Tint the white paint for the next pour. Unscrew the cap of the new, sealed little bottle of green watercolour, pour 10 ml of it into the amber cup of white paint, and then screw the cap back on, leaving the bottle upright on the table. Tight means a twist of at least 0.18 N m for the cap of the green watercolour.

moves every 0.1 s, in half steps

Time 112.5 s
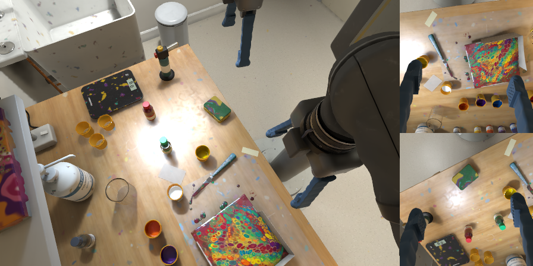C565 R519607363500600500520500402124e528553445 L539606282500600500521500402124e569564208

hold
L492508504508498496500
L480522513519492489500
L458544527540484479500
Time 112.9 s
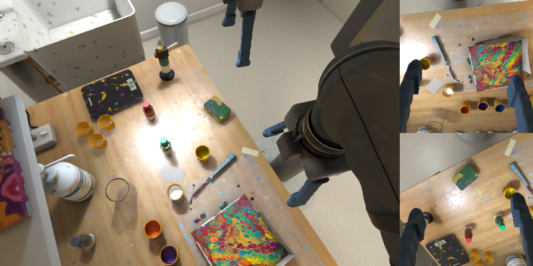C565 R519607363500600500520500402124e528553445 L537608284504600506523505403124e570566208

L436566542563472470500
L414586554581456465500
L398600560594442463500
L389606563597426466500
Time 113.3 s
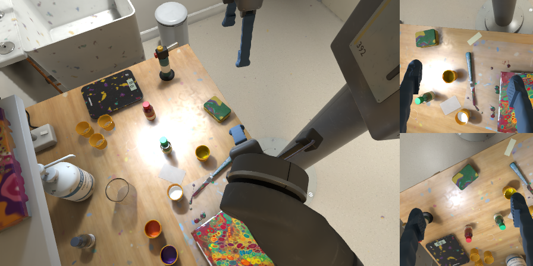C565 R519607363500600500520500402124e528553445 L523622293515584551549539422124e572586205

L386608561593416468500
L385608558586406468500
L387608552580398466500
L391610546570392462500
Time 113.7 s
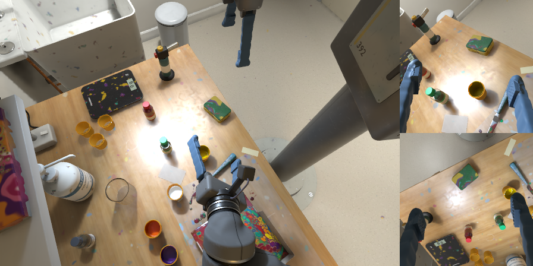C565 R519607363500600500520500402124e528553445 L504640303491549587585550481124e582610205

L395610539564388458500
L415592531549406463500e549578520
L445564519532432473500e527540510
L469538511517458482500e509508501
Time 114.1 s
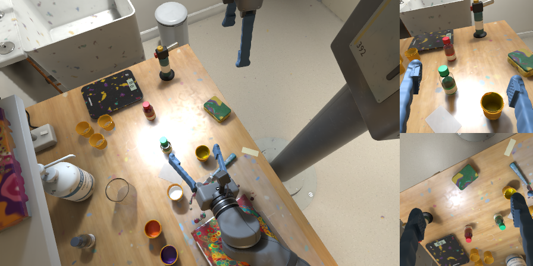C565 R519607363500600500520500402124e528553445 L491655307456532584589529535124e590624208

L481524507509472487500e498492496
L484522506507476490500e492484495
L487520506507478490500e487480494
L487522506505480489500e480472494
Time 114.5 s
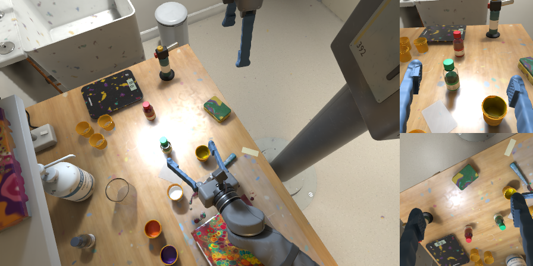C565 R519607363500600500520500402124e528553445 L489658308447531579585522549124e589623208

L485520505505480489500e471464493
L488516511507482490500e457446493
L490514515508482491500e438422493
L488522507506478487500e420398498
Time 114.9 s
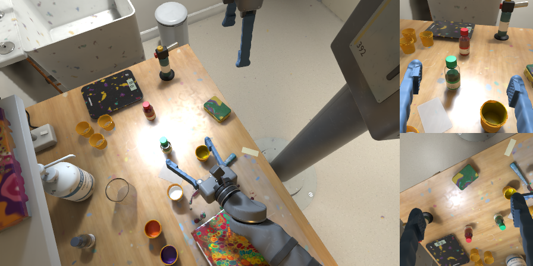C565 R519607363500600500520500402124e528553445 L487661311441531574580514558124e583615207

L482532498502472482500e412396509
L479542491500466478500e417412520
L481548492497464476500e425436530
L484546495497466476500e432452534
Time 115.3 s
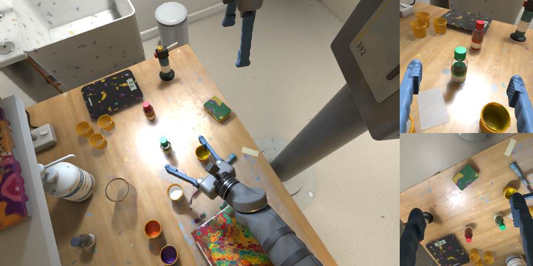C565 R519607363500600500520500402124e528553445 L484667310432537563569505572124e569601209

L488542500497470476500
L493532500495478482500
L497518501498486489500
hold
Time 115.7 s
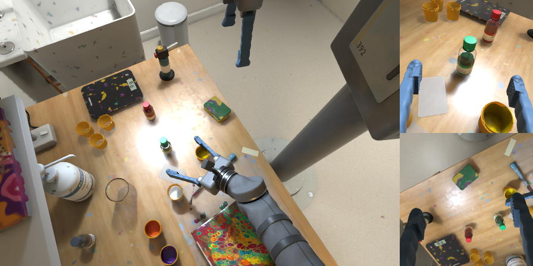C565 R519607363500600500520500402124e528553445 L482672310429545554560500580124e562596214

hold
hold
R492504497500516500500 L488510511500500500460
R483508493500534500494 L475522520500502500460
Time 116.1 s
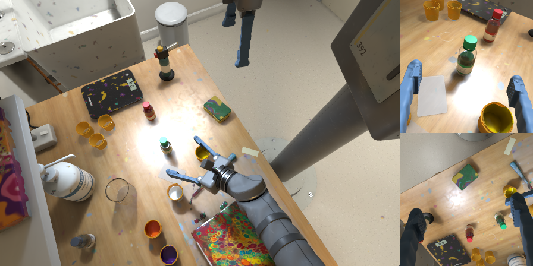C565 R519607362500600500516500401124e528553445 L482673311429545554560500580124e561596214

R464514489500564500500 L458536535500502500460
R452520483500590500489 L447544544
R442526479500616500500 L442544548500500500460
R434530476500632500485 L440542547498500499476
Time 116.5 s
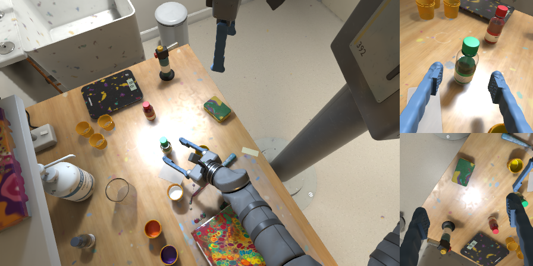C565 R511611359500600500464500407109e525556442 L473680318429545554561499580061e554602222

R434532473500642500500e473544465 L448536540
R432534472500646500494e472548462 L455530535
R436534470501646503500e473550461 L466524526
R439534469501646503495 L478516519
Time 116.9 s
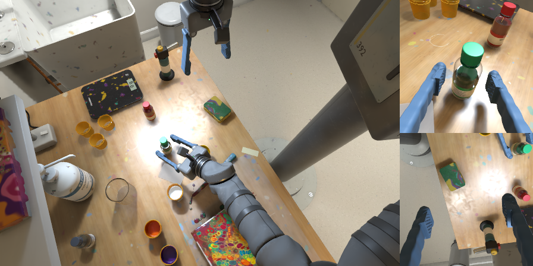C565 R500616355501600500407501464098e521563435 L466685324430546554561500579060e549606230

R443532470501646503500 L486508510
R446534469499648502495 L494504506499500502460
R449534469499648502500 L497502501500500500460
R452534468502648501495e482554455 L500500500500500500460
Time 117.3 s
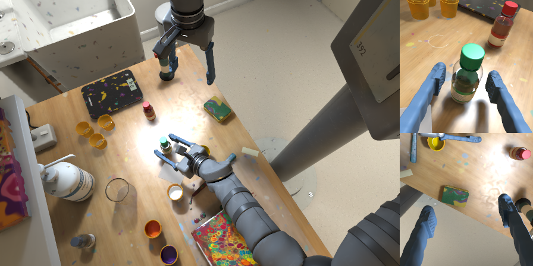C565 R491622350501600500412501547088e517571429 L464685325429546554561500579060e548608232

R454534468502646501500
R457534467502644501495 L500500500
R460530469501636503500 L500500500500500500460
R468528472501624503500 L500500500500500500490
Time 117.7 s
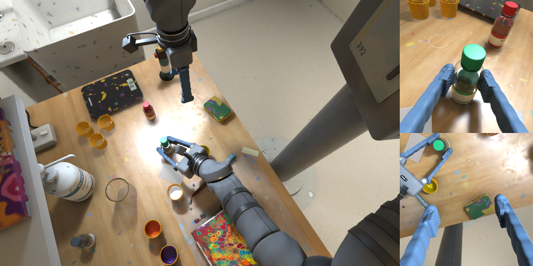C565 R484627344501600500474500596082e515579420 L464685325429546554561500579035e548607232

R477522477501598503500 L500500500500500500490
R482516483499572502500 L500500500500500500490
R490510489500540500500e498504489
hold
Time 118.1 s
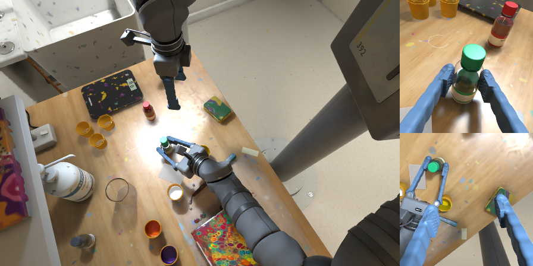C565 R481630341500600500513500599082e514583416 L464685325429546554561500579035e548607232

R498500499500506500500
hold
hold
hold
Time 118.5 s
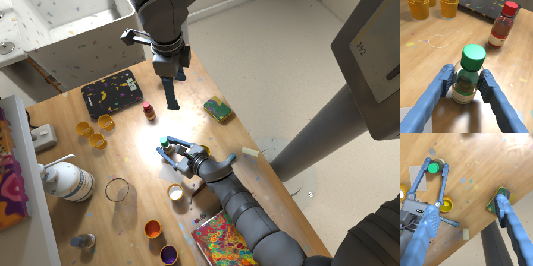C565 R481630341500600500515500599082e514582416 L464685325429546554561500579035e548607232

R500500500
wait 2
R497504491500516500497 L500480500500496500500
R493508481500536500493 L500460500502488501500
R489516466500568500500e497504465 L501440498502472501500
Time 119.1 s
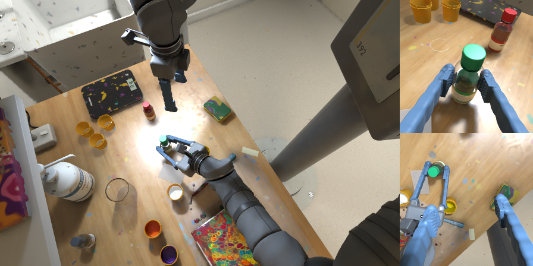C565 R480630340501600500526500596076e514583415 L464681325427545552558500582035e547606232

R484522456502594501488e496504455 L505436496500454500500
R480526451502614501500e496504447 L509440494498440499500
R479528448502624501495e499512444 L514452493498432499500
R481530452499630502500e499514447 L521466490498432499500
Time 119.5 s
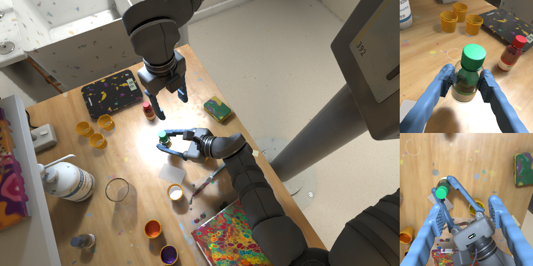C565 R477635332501600501579499561065e513584406 L466672324415545526528499596035e544602235

R484530456499634502496e500516452 L527478492498434499500
R485530461499634502500e502514461 L530490494497446501500
R486530467499634502495e503516463 L531498496497460501500
R489530473502634501500 L523502498499476502500
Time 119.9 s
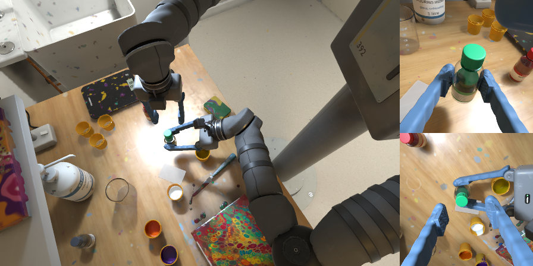C565 R475640325500600500599500489056e514586399 L470670322411546500500500600035e542612244

R492530480502632501496 L513502499
R495528485500624500500
R495524489499612502500 L500500500500498500500
R497520493499588502500
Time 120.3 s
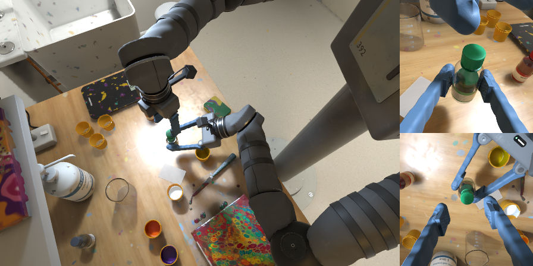C565 R474644323500600500569500427052e515592394 L471670322411546497496500600035e543615246

R499514497500564500500
R501508498500538500500
R500504500
hold
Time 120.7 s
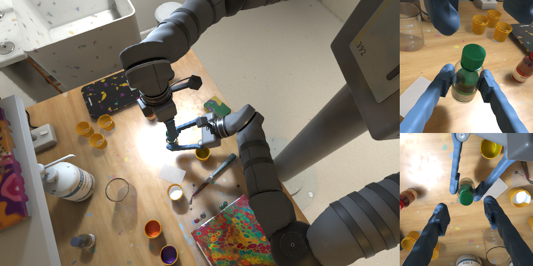C565 R474646322500600500551500414052e515595393 L471670322411546496496500600035e543616246

hold
hold
R500518500500500500495
R500536500500500500490
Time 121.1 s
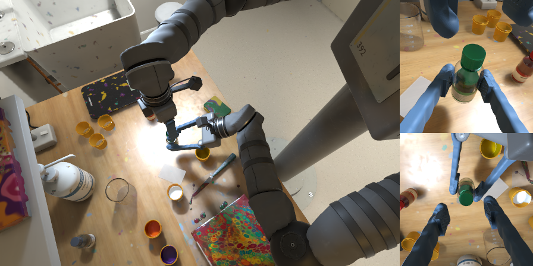C565 R474647322500600500551500414052e515595394 L471670322411546497496500600035e543616246

R500554500
R500560500500500500488
R502552501
R502540501
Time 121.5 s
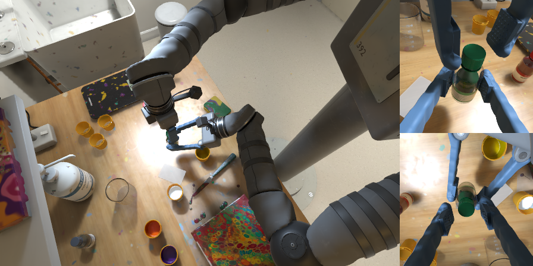C565 R474656322500600500551500414040e516601393 L471670322411546497496500600035e543616246

R500522500
hold
hold
R500500500500500500460
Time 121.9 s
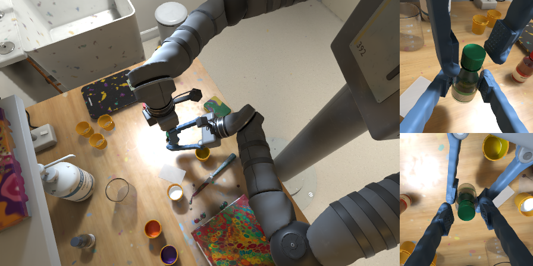C565 R474658322500600500551500414040e517602393 L471670322411546497496500600035e543616246

hold
hold
hold
hold
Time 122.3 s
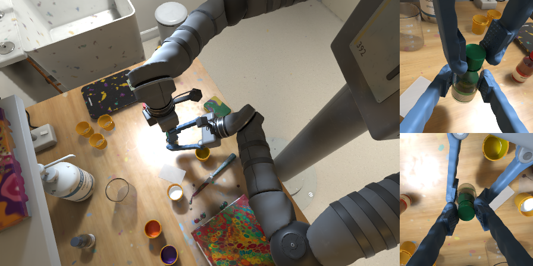C565 R474658322500600500551500414024e517602393 L471670322411546497496500600035e543616246

hold
hold
hold
R500500500500486500500 L500500500500502500500
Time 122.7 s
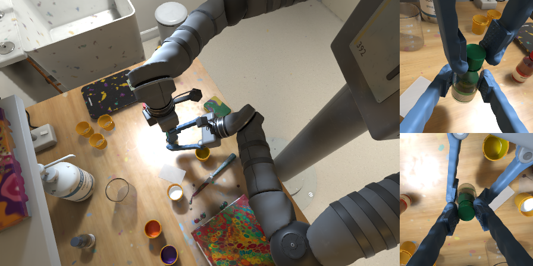C565 R474658322500600500551500414023e517602393 L471670322411546497496500600035e543616246

R500500500500466500500 L500500500500504500500
R500500500500438500500 L500500500500508500500
R500500500500410500500 L502500501500514500500
R500498500500386500500 L502500501500518500500
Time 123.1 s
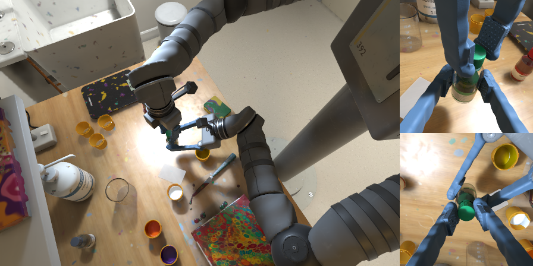C565 R474658322500600500578500437023e516600394 L471670322411546500500500600035e543614245

R502498501500372500500e492460509 L502500501500518500500
R500498500500366500500 L502498501500518500500
R500498500500364500500 L501500503501518498500
R500498500500362500500 L499500502501518498500
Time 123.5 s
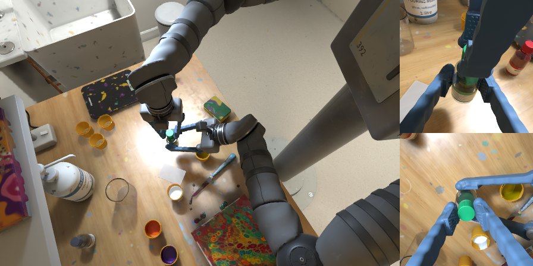C565 R474658322500600500600500509023e515594395 L471670323412546510511500599035e543610240

R500498500500362500500 L499500502500518500500
R500498500500360500500 L502500501500516500500
R500498500500360500500 L500500500500516500500
R500498500500360500500 L500500500500516500500
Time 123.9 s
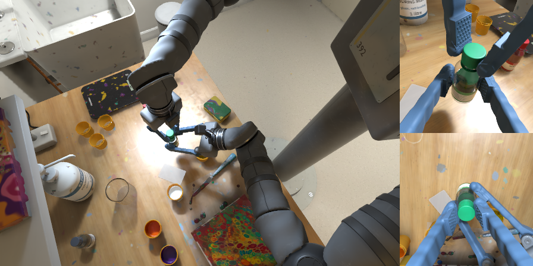C565 R474658322500600500562500578023e514589396 L471670323413546519521500598035e544607237

R500498500500362500500 L499498502500516500500e501472484
R502498501501362498500 L500500500500516500500
R502498501501362498500 L499500502500518500500
R502498501501362498500 L500500500500518500500
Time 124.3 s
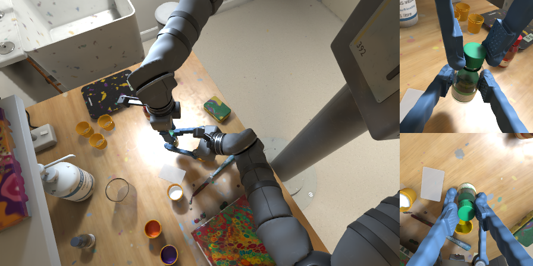C565 R474658323500600500487500599023e514585395 L471670323415545527530500595035e545603234

R500498500500362500500e499484497 L500500500500518500500
R500498500500360500500 L500500500498516499500
R500498500500360500500 L500500500498516499500
R500498500500360500500 L500500500500516500500
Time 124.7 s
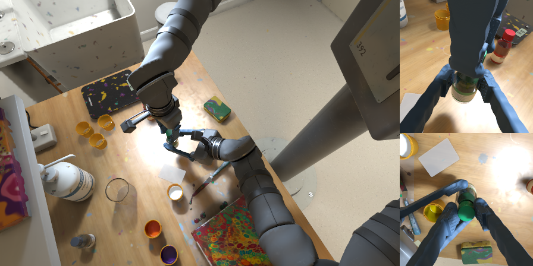C565 R474657322500600500420500560023e514582395 L471670323418546535539500592035e546599231

R500498500501362498500 L500500500500518500500
R500498500501362498500 L500500500500518500500
R499498502501362498500 L502500501501518498500
R501498503500360500500 L502500501501518498500
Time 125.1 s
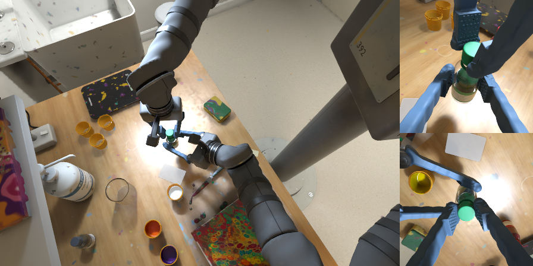C565 R474657322500600500401500484023e514578394 L472670324422546543549500587035e547597229

R502498501500360500500 L500500500500518500500
R500498500500360500500 L500500500500516500500
R500498500500362500500 L500500500500516500500
R500498500501364498500e501492496 L502500501500516500500
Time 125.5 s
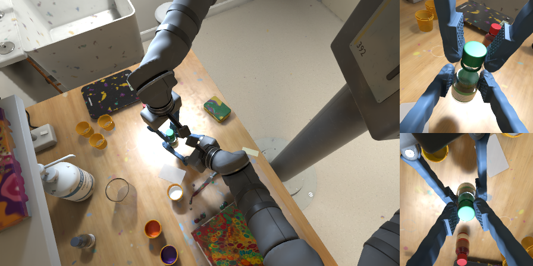C565 R474657322500600500442500418023e514576394 L472670324427546551557500582035e548595227

R500498500500368500500 L502500501500516500500
R500498500501388498500 L502500501500514500500
R500498500500412500500 L500500500500512500500
R499494502500446500500 L500500500
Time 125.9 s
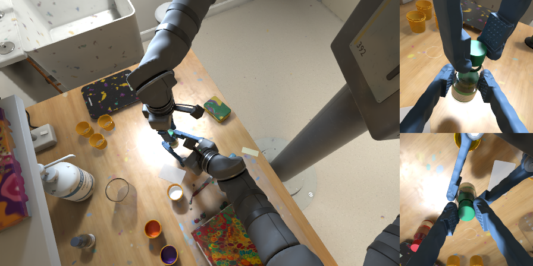C565 R474657322500600500501500400023e514574393 L472670324431546556563500577035e549595225

R499490502500474500500
hold
hold
hold
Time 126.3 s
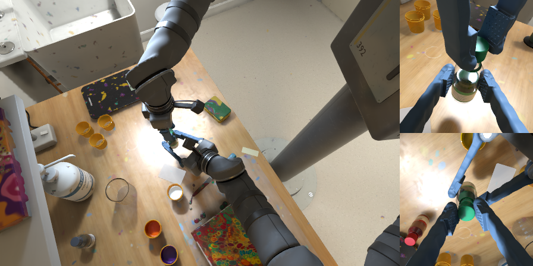C565 R474656323500600500508500400023e514573394 L472670324432546557564500577035e549595225

hold
R500476500
R501452498 L501500498
R500436500 L501500491504498498500
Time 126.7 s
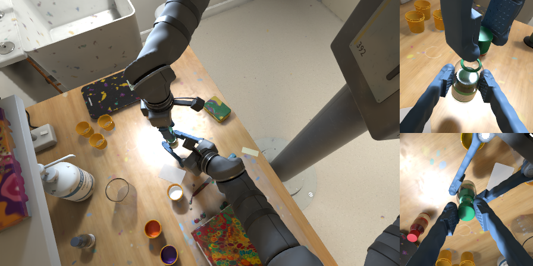C565 R473651322500600500508500400023e514571394 L472670324432546557564500577035e549595225

R500440500 L502500479505494496500
R500460500 L501500469510486492500
L500500460514480490500
L501502455518472488500
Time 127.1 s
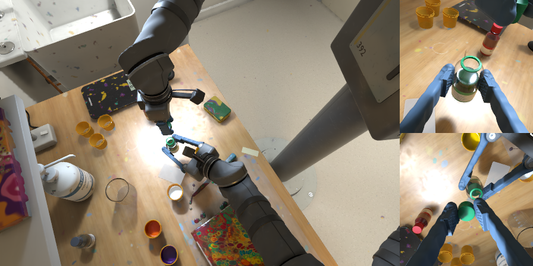C565 R474645322500600500508500400023e515567394 L472670319429546554558493581035e552596222

L501502451520466487500
L501502448523458487500
L500504445526452486500
L500504445529448485500e525532488
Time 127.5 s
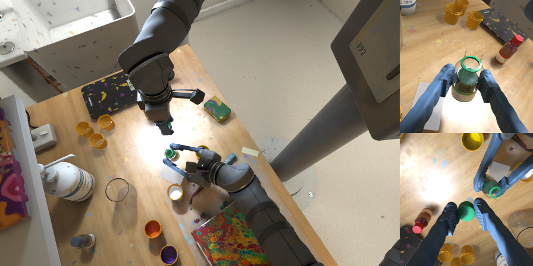C565 R474645322500600500508500400023e515567394 L472671310422545542535477591035e557600218

L501506448532446485500
L501504451533446486500
L501504455534446489500
L500504460535446490500
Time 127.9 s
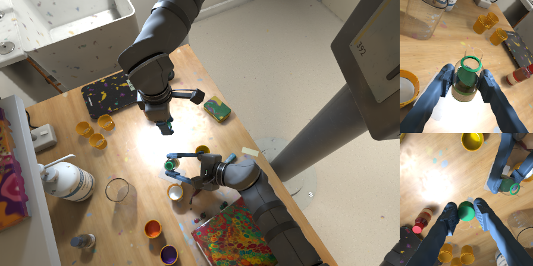C565 R474645322500600500508500400023e515567394 L472671302415545526504457590035e561606217

L501504462534448491500
L501502469536454493500
L501502477535460494500
L501502484531468496500
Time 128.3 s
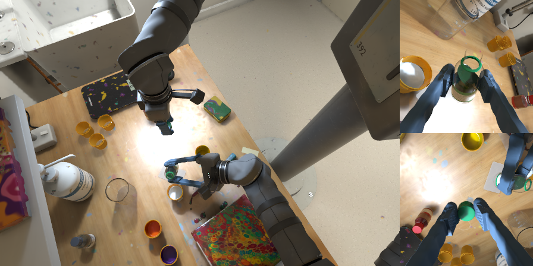C565 R474645322500600500508500400023e515567394 L472672297412545512480440577035e564614218

L499502490527476496500
L502500494521484497500
L499500497516488498500
L501500498510494499500
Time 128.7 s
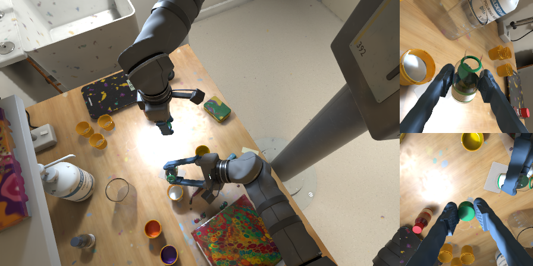C565 R474645322500600500508500400023e515567394 L472672296411546509471432567035e566617219

L500500500
hold
hold
L497520505526488498500e502518508
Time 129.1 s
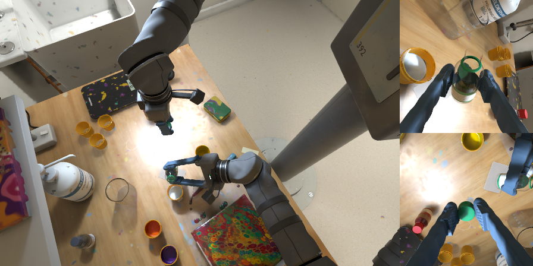C565 R474645322500600500508500400023e515567394 L472672296411545509471431566035e566618219

L493538510548476496500
L491542513561468495500
L491532511561468495500
L491516506557470494500
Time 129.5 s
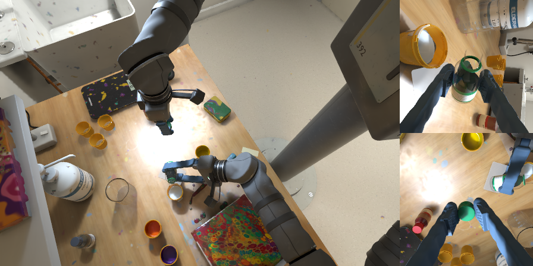C565 R474645322500600500508500400023e515567394 L471678298411545509460415534035e568625222

L492508502554474495500
L491500499548476496500
L491496499544478495500e509516504
L492492497537482495500
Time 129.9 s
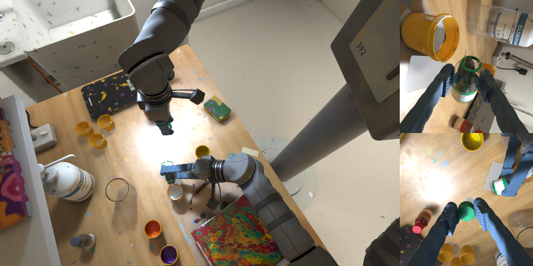C565 R474645322500600500508500400023e515567394 L469678298411545509455411503035e571630223

L494492498529484495500
L497494498518490498500
hold
hold
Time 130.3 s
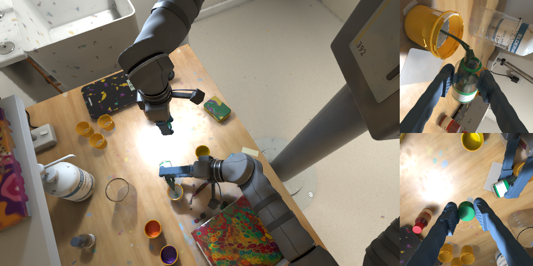C565 R474645322500600500508500400023e515567394 L469678297411546509454412491035e571631223

hold
hold
hold
hold
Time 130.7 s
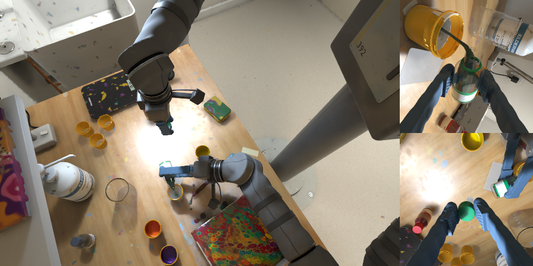C565 R474645322500600500508500400023e515567394 L469678297411546509454412491035e571631223

hold
hold
hold
L503504502486508503500
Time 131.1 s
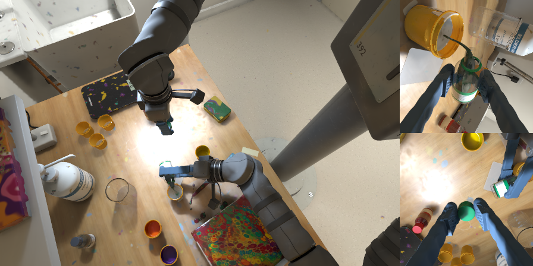C565 R474645322500600500508500400023e515567394 L469678297411546509454412492035e571631223

L506506502469516504500
L511508502449526505500
L512504500436532506500
L511492502435536508500
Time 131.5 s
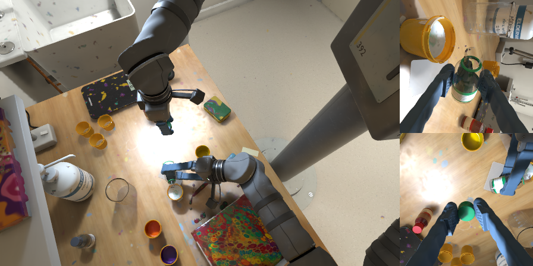C565 R474645322500600500508500400023e515567394 L470679298411545509458413524035e570628223

L505478503438536507500e473450487
L502470508443538506500e472442484
L500470514445542507500e472438484
L501474520450546508500
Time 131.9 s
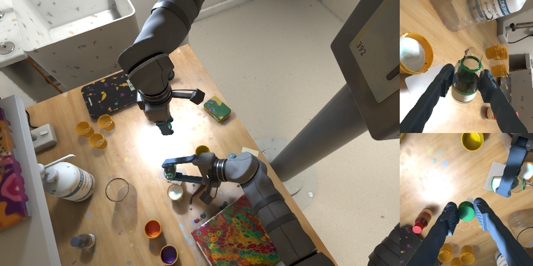C565 R474645322500600500508500400023e515567394 L471674299412545514471425560035e565620220

L501478524451550509500
L501482527453550510500
L501486532453552513500
L501488534457554515500
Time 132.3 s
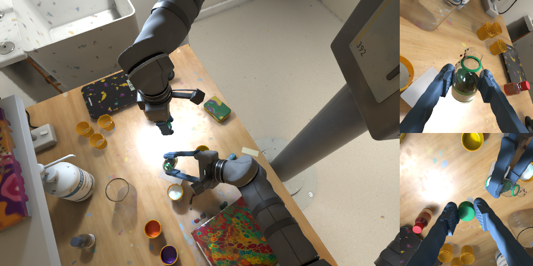C565 R474645322500600500508500400023e515567394 L471671304415545527496444583035e562610218

L502492537458556516500
L502494540458556516500
L503496543459556519500e470448509
L502496544462554521500
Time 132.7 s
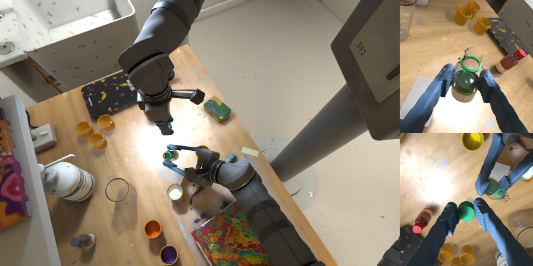C565 R474645322500600500508500400023e515567394 L471670311421545542529467590035e558602218

L502498544465550520500
L503500543469546518500
R500502500 L503500543472540517500
R500510500 L502500537476532518500
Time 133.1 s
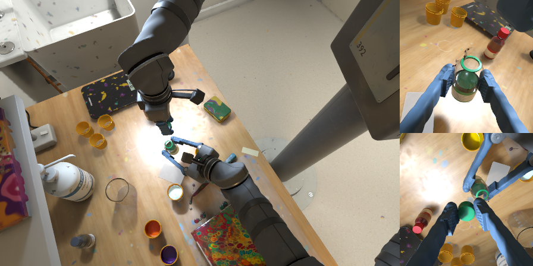C565 R474645322500600500508500400023e515567394 L472670318429546553554487583035e553596221

R500518500 L503502535480526516500
R500524500 L502502530485520512500
R502524501 L501500527489514510500
R502524501
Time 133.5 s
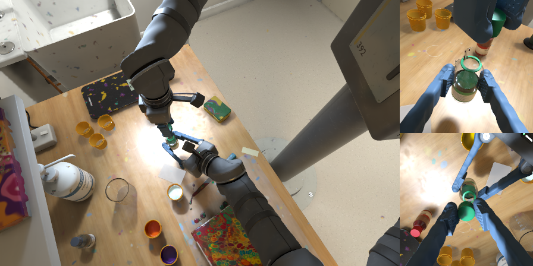C565 R474648322500600500507500400023e515569394 L472670323432546557564498577035e550595224

R500524500 L499500509
R500524500
R500524500
hold
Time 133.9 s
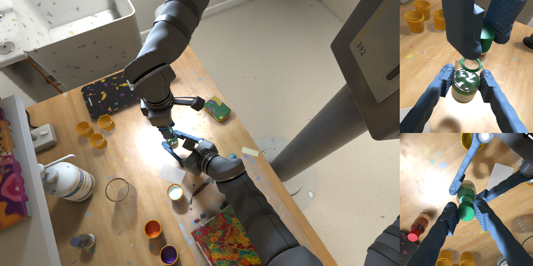C565 R474652323500600500508500400023e514571394 L472670324432545557564500577035e550595225

R500510500
hold
hold
hold
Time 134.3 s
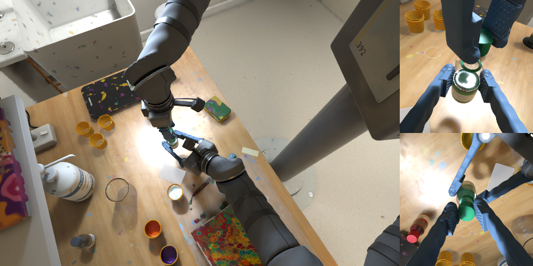C565 R474653323500600500508500400023e514572394 L472670324432545557564499577035e550595225

hold
hold
hold
hold
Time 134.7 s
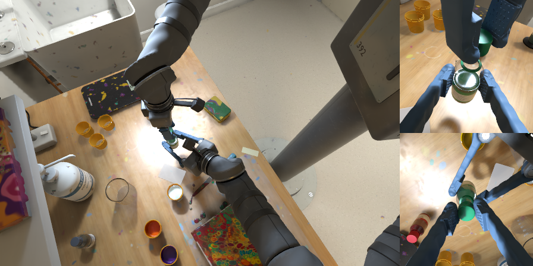C565 R474653323500600500508500400023e514572394 L472670324432545557564499577035e550595225

hold
hold
hold
R500484500
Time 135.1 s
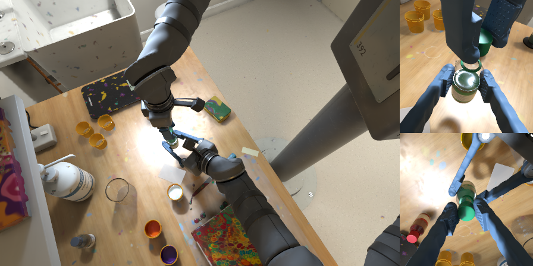C565 R474653322500600500508500400023e514572394 L472670324432545557564499577035e550595225

R500470500 L501500498
R500454500 L502500489501498498500
R500452500 L502500479503494495500
R500462500 L501500469507488493500
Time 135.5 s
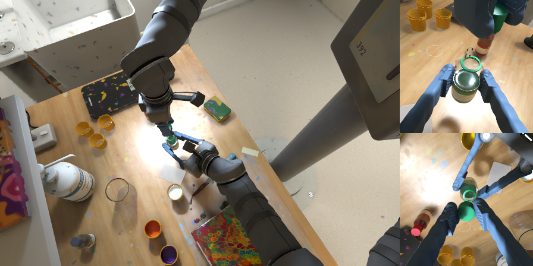C565 R474646322500600500508500400023e515568394 L472670322431546556563498578035e550595224

L499500461514480490500
L501502455518472488500
L501502451520464487500
L504502447523458487500
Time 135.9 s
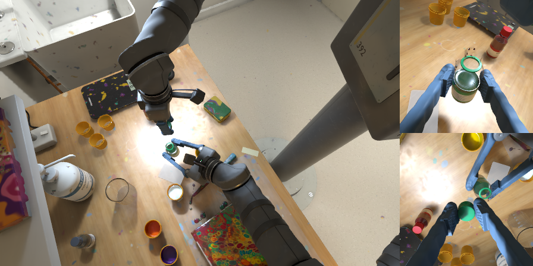C565 R474645322500600500508500400023e515566394 L472671315426546549549486586035e554597220

L502504446526452486500
L502504446529448485500e526532486
L501504448532446485500
L500504452533446486500
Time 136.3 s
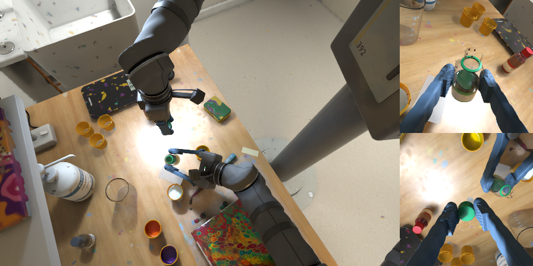C565 R474645323500600500508500400023e515566394 L472671306418545534520467592035e559602218

L501504455534446489500
L502504461535446490500
L501504462534448491500
L501502469536454493500
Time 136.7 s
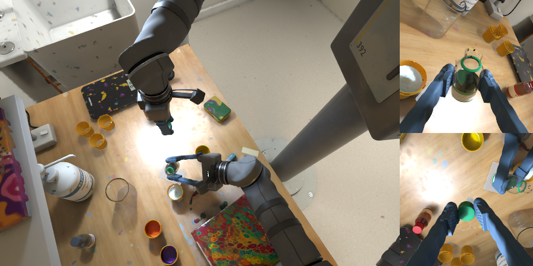C565 R474645322500600500508500400023e515566394 L473672299413546517490448585035e562610218

L501502477535462494500
L501502484531470496500
L500502488527476496500
L501500496521482497500
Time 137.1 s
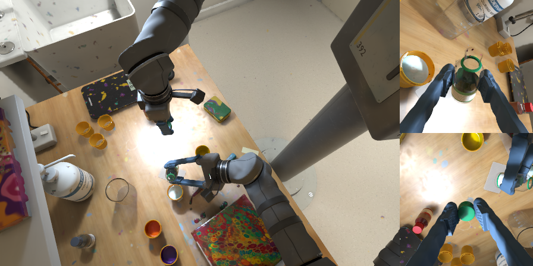C565 R474645323500600500508500400023e515566394 L473672296412546510474435571035e565616218

L499500497516488498500
L500500500510492499500
hold
hold
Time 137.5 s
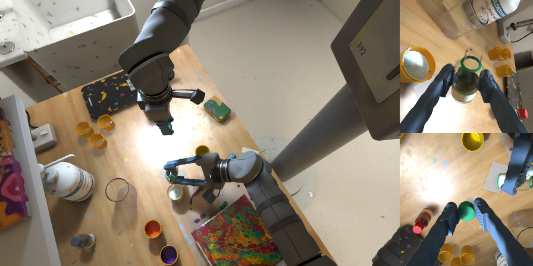C565 R474645323500600500508500400023e515566394 L473672296411546508471431566035e566618219

hold
L498520499526488498500e507514504
L494538498548476496500
L492544497561470495500
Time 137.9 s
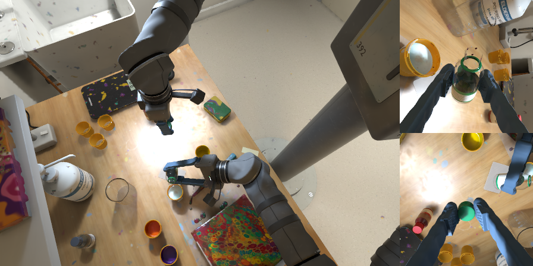C565 R474645322500600500508500400023e515566394 L472676296411545509465422552035e566620219

L492532497561470495500
L492516497557470494500
L491506499554472495500
L491498499548474496500
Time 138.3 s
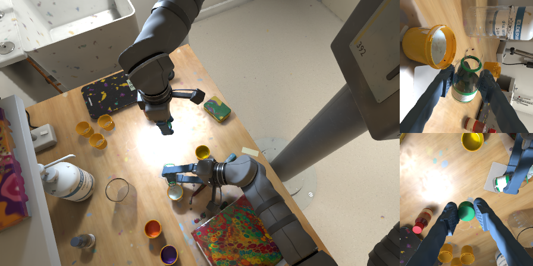C565 R474645323500600500508500400023e515566394 L471679296411545509456412517035e570627221

L494494498543478497500
L494492498537482495500e509510501
L494492498531486496500e506506499
L497494498520490499500e503502499
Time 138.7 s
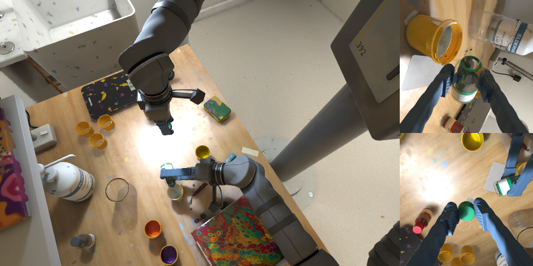C565 R474645323500600500508500400023e515566394 L470678295411546509454412494035e572629221

Le503502499
hold
L500500500497500501500
L502504501484508502500
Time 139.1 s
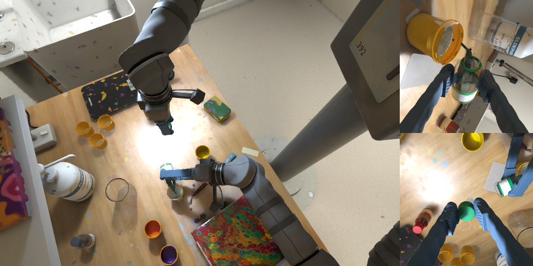C565 R474645323500600500508500400023e515566394 L470678295411545509454411492035e572630221

L505508503469516504500
L508508503449526505500
L512504500436532506500
L509492501436536506500
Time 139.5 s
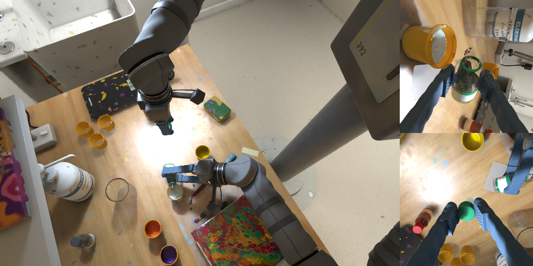C565 R474645323500600500508500400023e515566394 L471679296411545509458412524035e570627221

L507478504439536505500
L501470510443538506500e474444485
L500470514445542507500e471440486
L498474521448546509500e474438485
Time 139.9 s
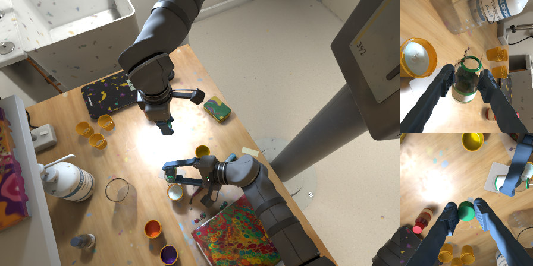C565 R474645323500600500508500400023e515566394 L471674297412545514471425559035e566619219

L501478527450550510500
L501482532452552511500
L501484534455552511500
L500488536456554512500
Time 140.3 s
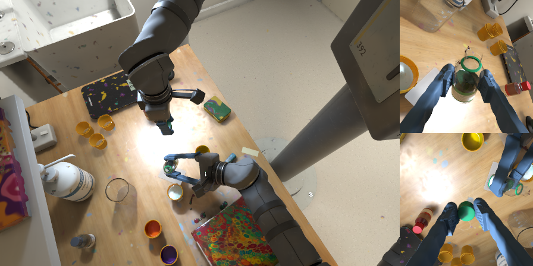C565 R474645322500600500508500400023e515566394 L471671303415545527496444583035e563610217

L501490539457554515500
L500494543460556517500
L503496547461556520500
L501498549464554519500
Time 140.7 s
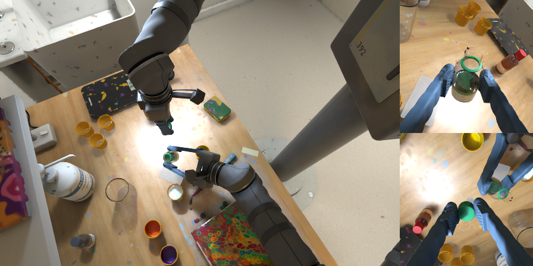C565 R474645322500600500508500400023e515566394 L471670310421545542529466590035e559602218

L501500549465550520500
L503500547468546520500
R500502500 L502500544471540519500
R500510500 L501500542475532517500
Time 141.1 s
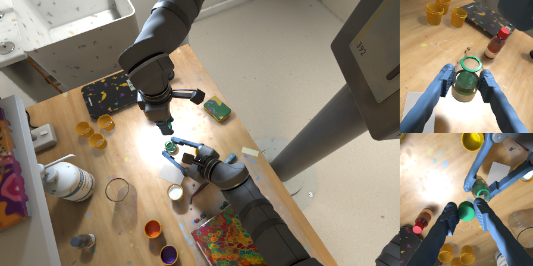C565 R474645322500600500508500400023e515566394 L472670318429545553554488583035e554597221

R500518500 L502502537480526516500
R500524500 L500500533485520512500
R500524500 L500500529489514510500
R500524500
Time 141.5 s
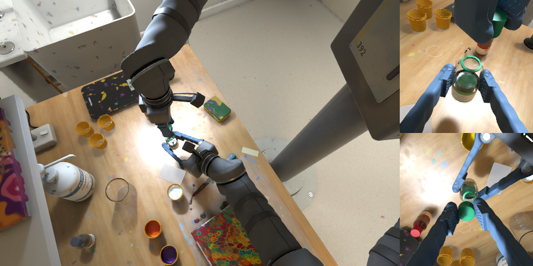C565 R474648322500600500507500400023e515568394 L472670323432546557564499577035e550595224

R500524500
R500524500 L501500503
R500524500
hold
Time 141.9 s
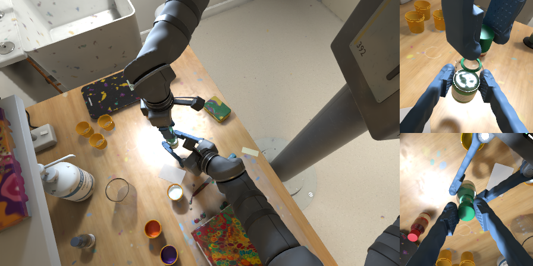C565 R474652323500600500508500400023e514571394 L472670324432545557564500577035e550595225

R500510500 L500500500
hold
hold
hold
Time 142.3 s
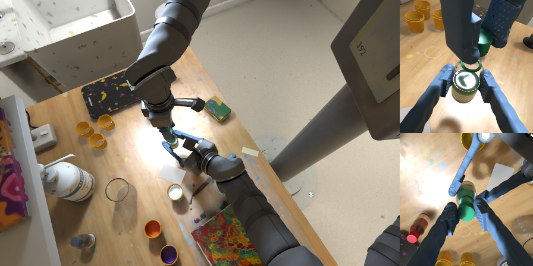C565 R474653322500600500508500400023e514571394 L472670324432545557564500577035e550595225

R500504500
R500508500
R500514500
R500518500
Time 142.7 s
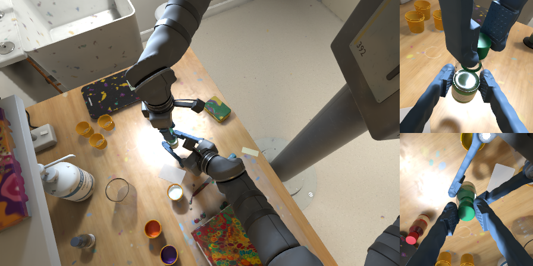C565 R474655322500600500508500400023e514572394 L472670324432545557564500577035e550595225

R500520500
R500520500
R500516500
hold
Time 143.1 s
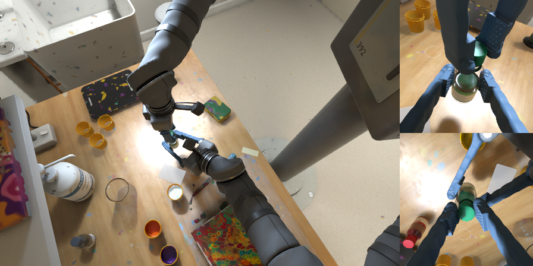C565 R474657322500600500508500400023e514574393 L472671324432546557564499577035e550595225

hold
hold
R500504500500516500500 L500496500500498500500
R500504500500538500500 L500496500500496500500
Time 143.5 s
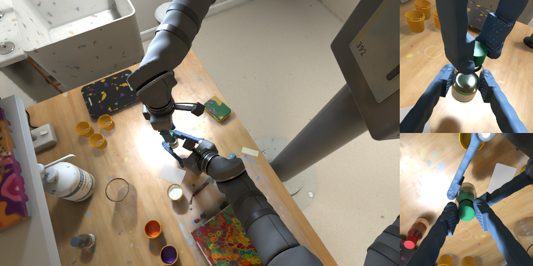C565 R474657322500600500503500400023e514574393 L472671324431546557564499577035e550595225

R502504501500570500500 L500498500500490500500e491490511
R502504501500598500500 L500498500499488502500e490492512
R502504501500620500500e498518503 L498498499499484502500e488496514
R500504500500632500500e498520503 L498498499500482500500e490502512
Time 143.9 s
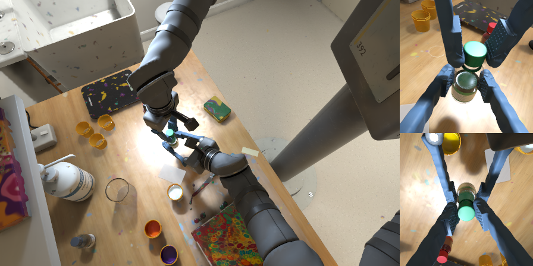C565 R474657322500600500450500413023e514575394 L472670324427545552558500582035e548594227

R500504500500638500500e498520503 L498498499500482500500e492506512
R500504500500640500500e498520503 L498498499500482500500
R502504501500642500500 L499498497500482500500
R502504501500642500500 L499498497500482500500
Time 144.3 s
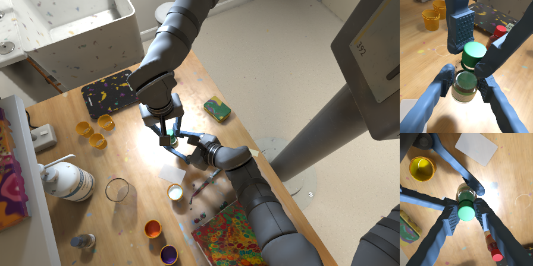C565 R474657322500600500403500475023e514578394 L471670324423546544549499587035e547596229

R502504501500642500500 L499498497500482500500
R502506501500640500500 L499500497499482502500
R502506501500640500500 L499500497500482500500
R502504501500640500500 L500498500500482500500
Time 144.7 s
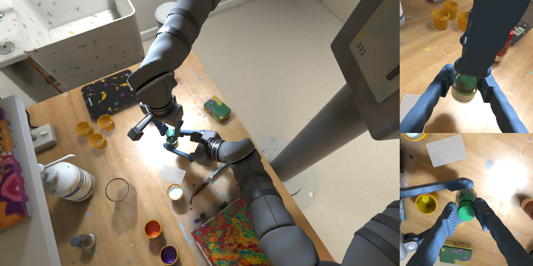C565 R474658322500600500415500552023e514581395 L471671323418546535540500592035e546598231

R502502501500642500500 L498498499500480500500
R502504501500642500500 L501498498500482500500
R502504501500642500500e500528500 L501500498500482500500
R500504500501640498500e501530498 L499498497500482500500
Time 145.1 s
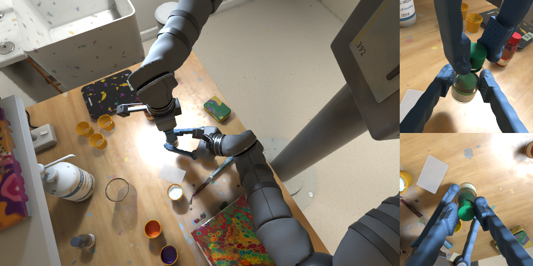C565 R474658322500600500479500598023e514584396 L471670323415546526530500596035e544601234

R500504500501640498500 L498500499500482500500
R500504500500642500500 L498500499499482502500
R502504501502642501500 L498498499499482502500
R502504501500642500500 L501498498499482502500
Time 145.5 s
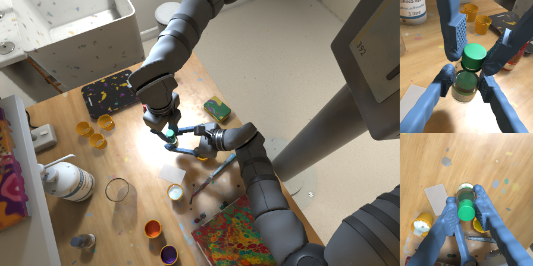C565 R474658322499600500556500583023e514588396 L471670323413546517519500598035e543605237

R502502501500640500500 L501498498500482500500
R502504501501640498500 L500500500500482500500
R502504501501640498500 L500500500500482500500
R500502500500640500500e506534494 L499498497497482501500
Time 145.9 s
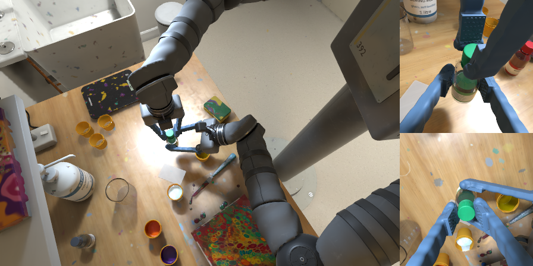C565 R474658322500600500598500518023e514592395 L471670323412546508509499600035e543609240

R502502501500632500500 L501498498497482501500
R500502500500622500500 L501498498499484502500
R500504500500604500500 L500500500500486500500
R500504500500588500500 L500500500500490500500
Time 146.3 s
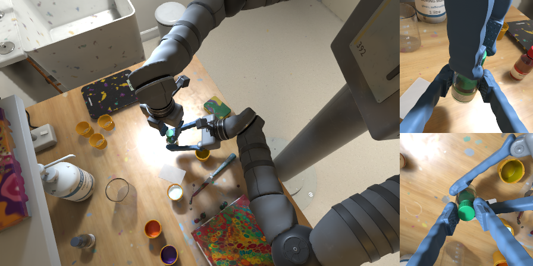C565 R474658322500600500588500453023e515596395 L471670322411546500500500600035e542613244

R500502500500568500500 L500500500500492500500e496506514
R500502500500550500500
R500502500500530500500 L500498500500494500500
R500502500
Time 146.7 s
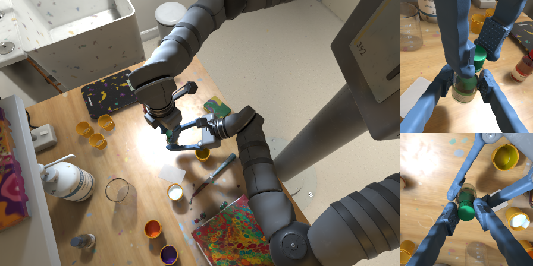C565 R474658322500600500573500431023e516598394 L471670322411546498497500600035e542613246

hold
R500502500500504500500
hold
hold
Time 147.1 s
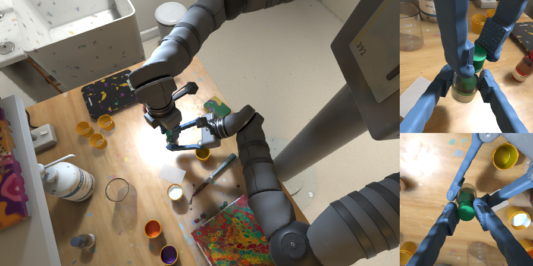C565 R474658323500600500572500430023e516598394 L471670322411546497497500600035e542613246

R500502500500502500527
hold
hold
hold
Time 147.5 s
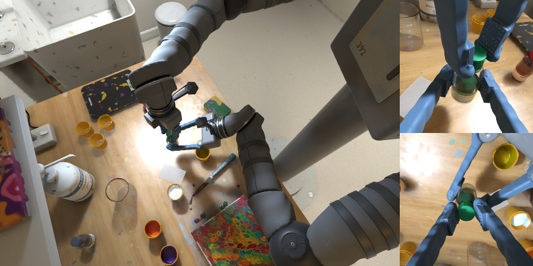C565 R474658323500600500572500430027e516598394 L471670322411546497497500600035e542613246

hold
hold
hold
hold
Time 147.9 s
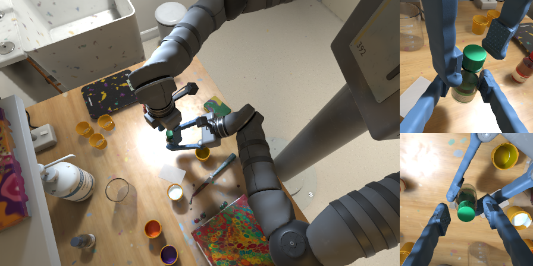C565 R474658323500600500571500430050e516599394 L471670322411546496496500600035e542614246

R501480498
R501448498
R498418506 L494500498500504500500
R498404518 L483496496500508500500
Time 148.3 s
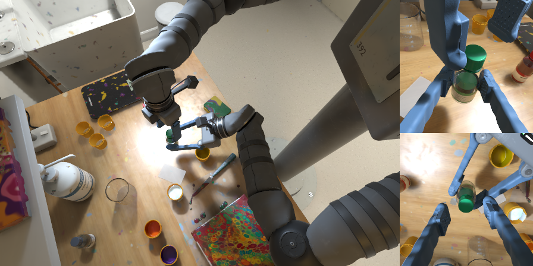C565 R474650323500600500571500430050e515595395 L471670322411546497497500600035e542614246

R499414535 L473498494500516500500
R499438549 L467500495500526500500
R499466549 L467508495500538500500
R500486533 L471516497500546500500
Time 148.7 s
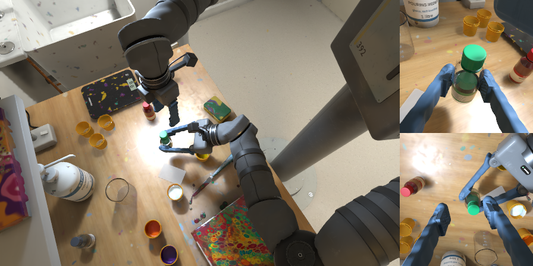C565 R473640330500600500571500430050e514588402 L465671322412546511512500599035e542608242

L477524499500550500500
L483532501500550500500
L488542500500546500500
R500500500 L493550500501542498500
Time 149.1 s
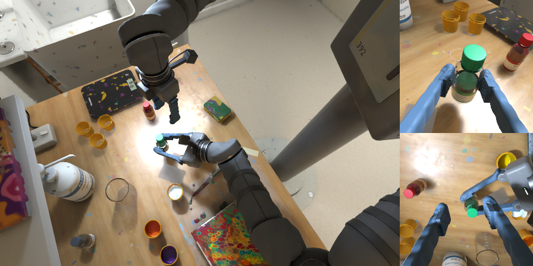C565 R473640331500600500571500430050e514587403 L462676322417545534538500593035e544602235

L496552499501532498500
L498548499501522498500e506518499
L500540500e502518504
L502530501e501516506
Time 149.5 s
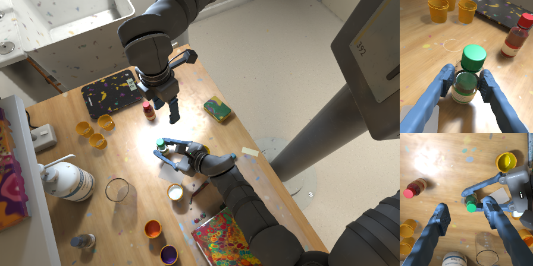C565 R473640331500600500571500430050e514587403 L462684322423546544549500587035e545604234

L502518501
L500508500
hold
hold
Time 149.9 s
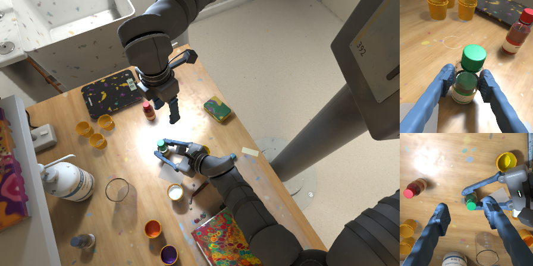C565 R473640331500600500571500430050e514587403 L462685322423546544549499587035e545606234

L500502500500500500523
hold
hold
hold
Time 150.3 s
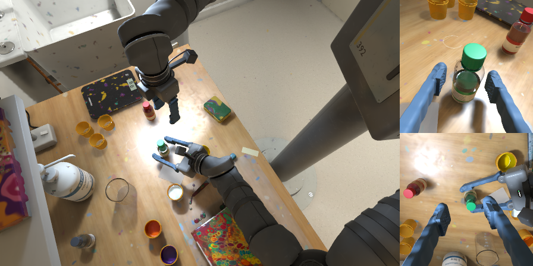C565 R473640331500600500571500430050e514587403 L462686322423546544549499587058e546606234

hold
hold
L503498499
L512492493
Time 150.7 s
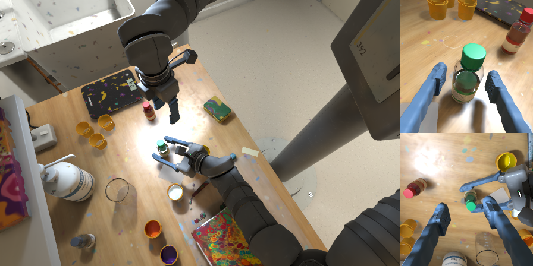C565 R473640331500600500571500430050e514587403 L462685322423546544549499587058e546606234

L524484485
L544470474
L559456465
L570442460
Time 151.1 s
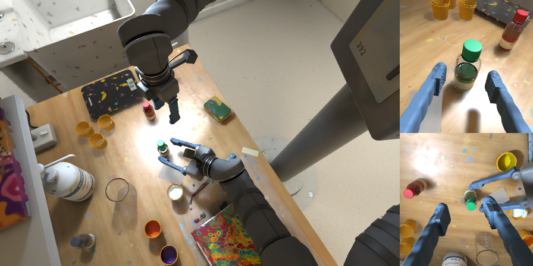C565 R473640331500600500571500430050e514587403 L470680317423546544549500587058e549603229

L573436457
L571432461
L567432463
L553440470
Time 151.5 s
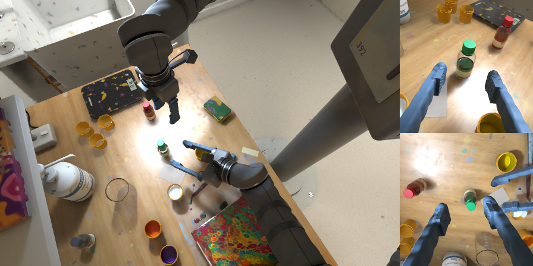C565 R473640331500600500571500430050e514587403 L481669311422546544549500587058e557595218

L539454478
L522472488
hold
hold
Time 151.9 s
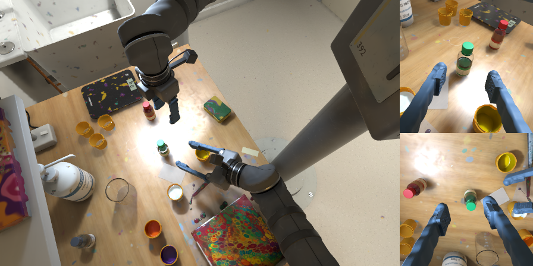C565 R473640331500600500571500430050e514587403 L485664309423546544549499587058e561591213

hold
hold
hold
hold
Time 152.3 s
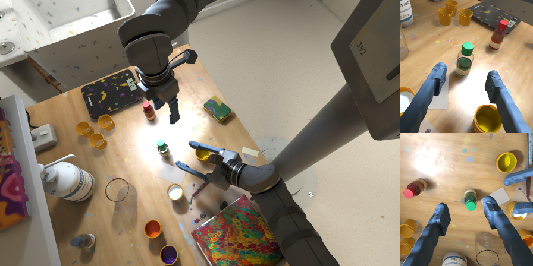C565 R473640331500600500571500430050e514587403 L485664309423546544549499587058e561591213

hold
hold
hold
hold
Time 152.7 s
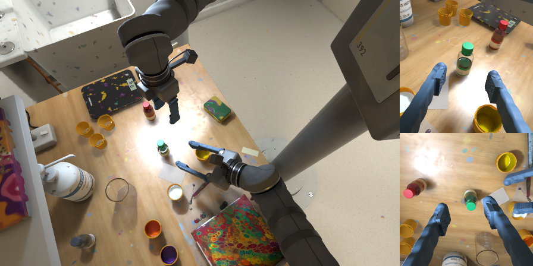C565 R473640331500600500571500430050e514587403 L485664309423546544549499587058e561591213

hold
hold
hold
hold
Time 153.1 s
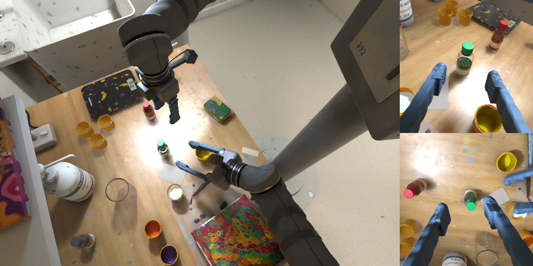C565 R473640331500600500571500430050e514587403 L485664309423546544549499587058e561591213

hold
hold
hold
hold
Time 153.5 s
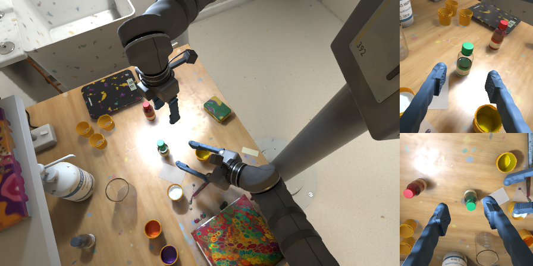C565 R473640331500600500571500430050e514587403 L485664309423546544549499587058e561591213

done
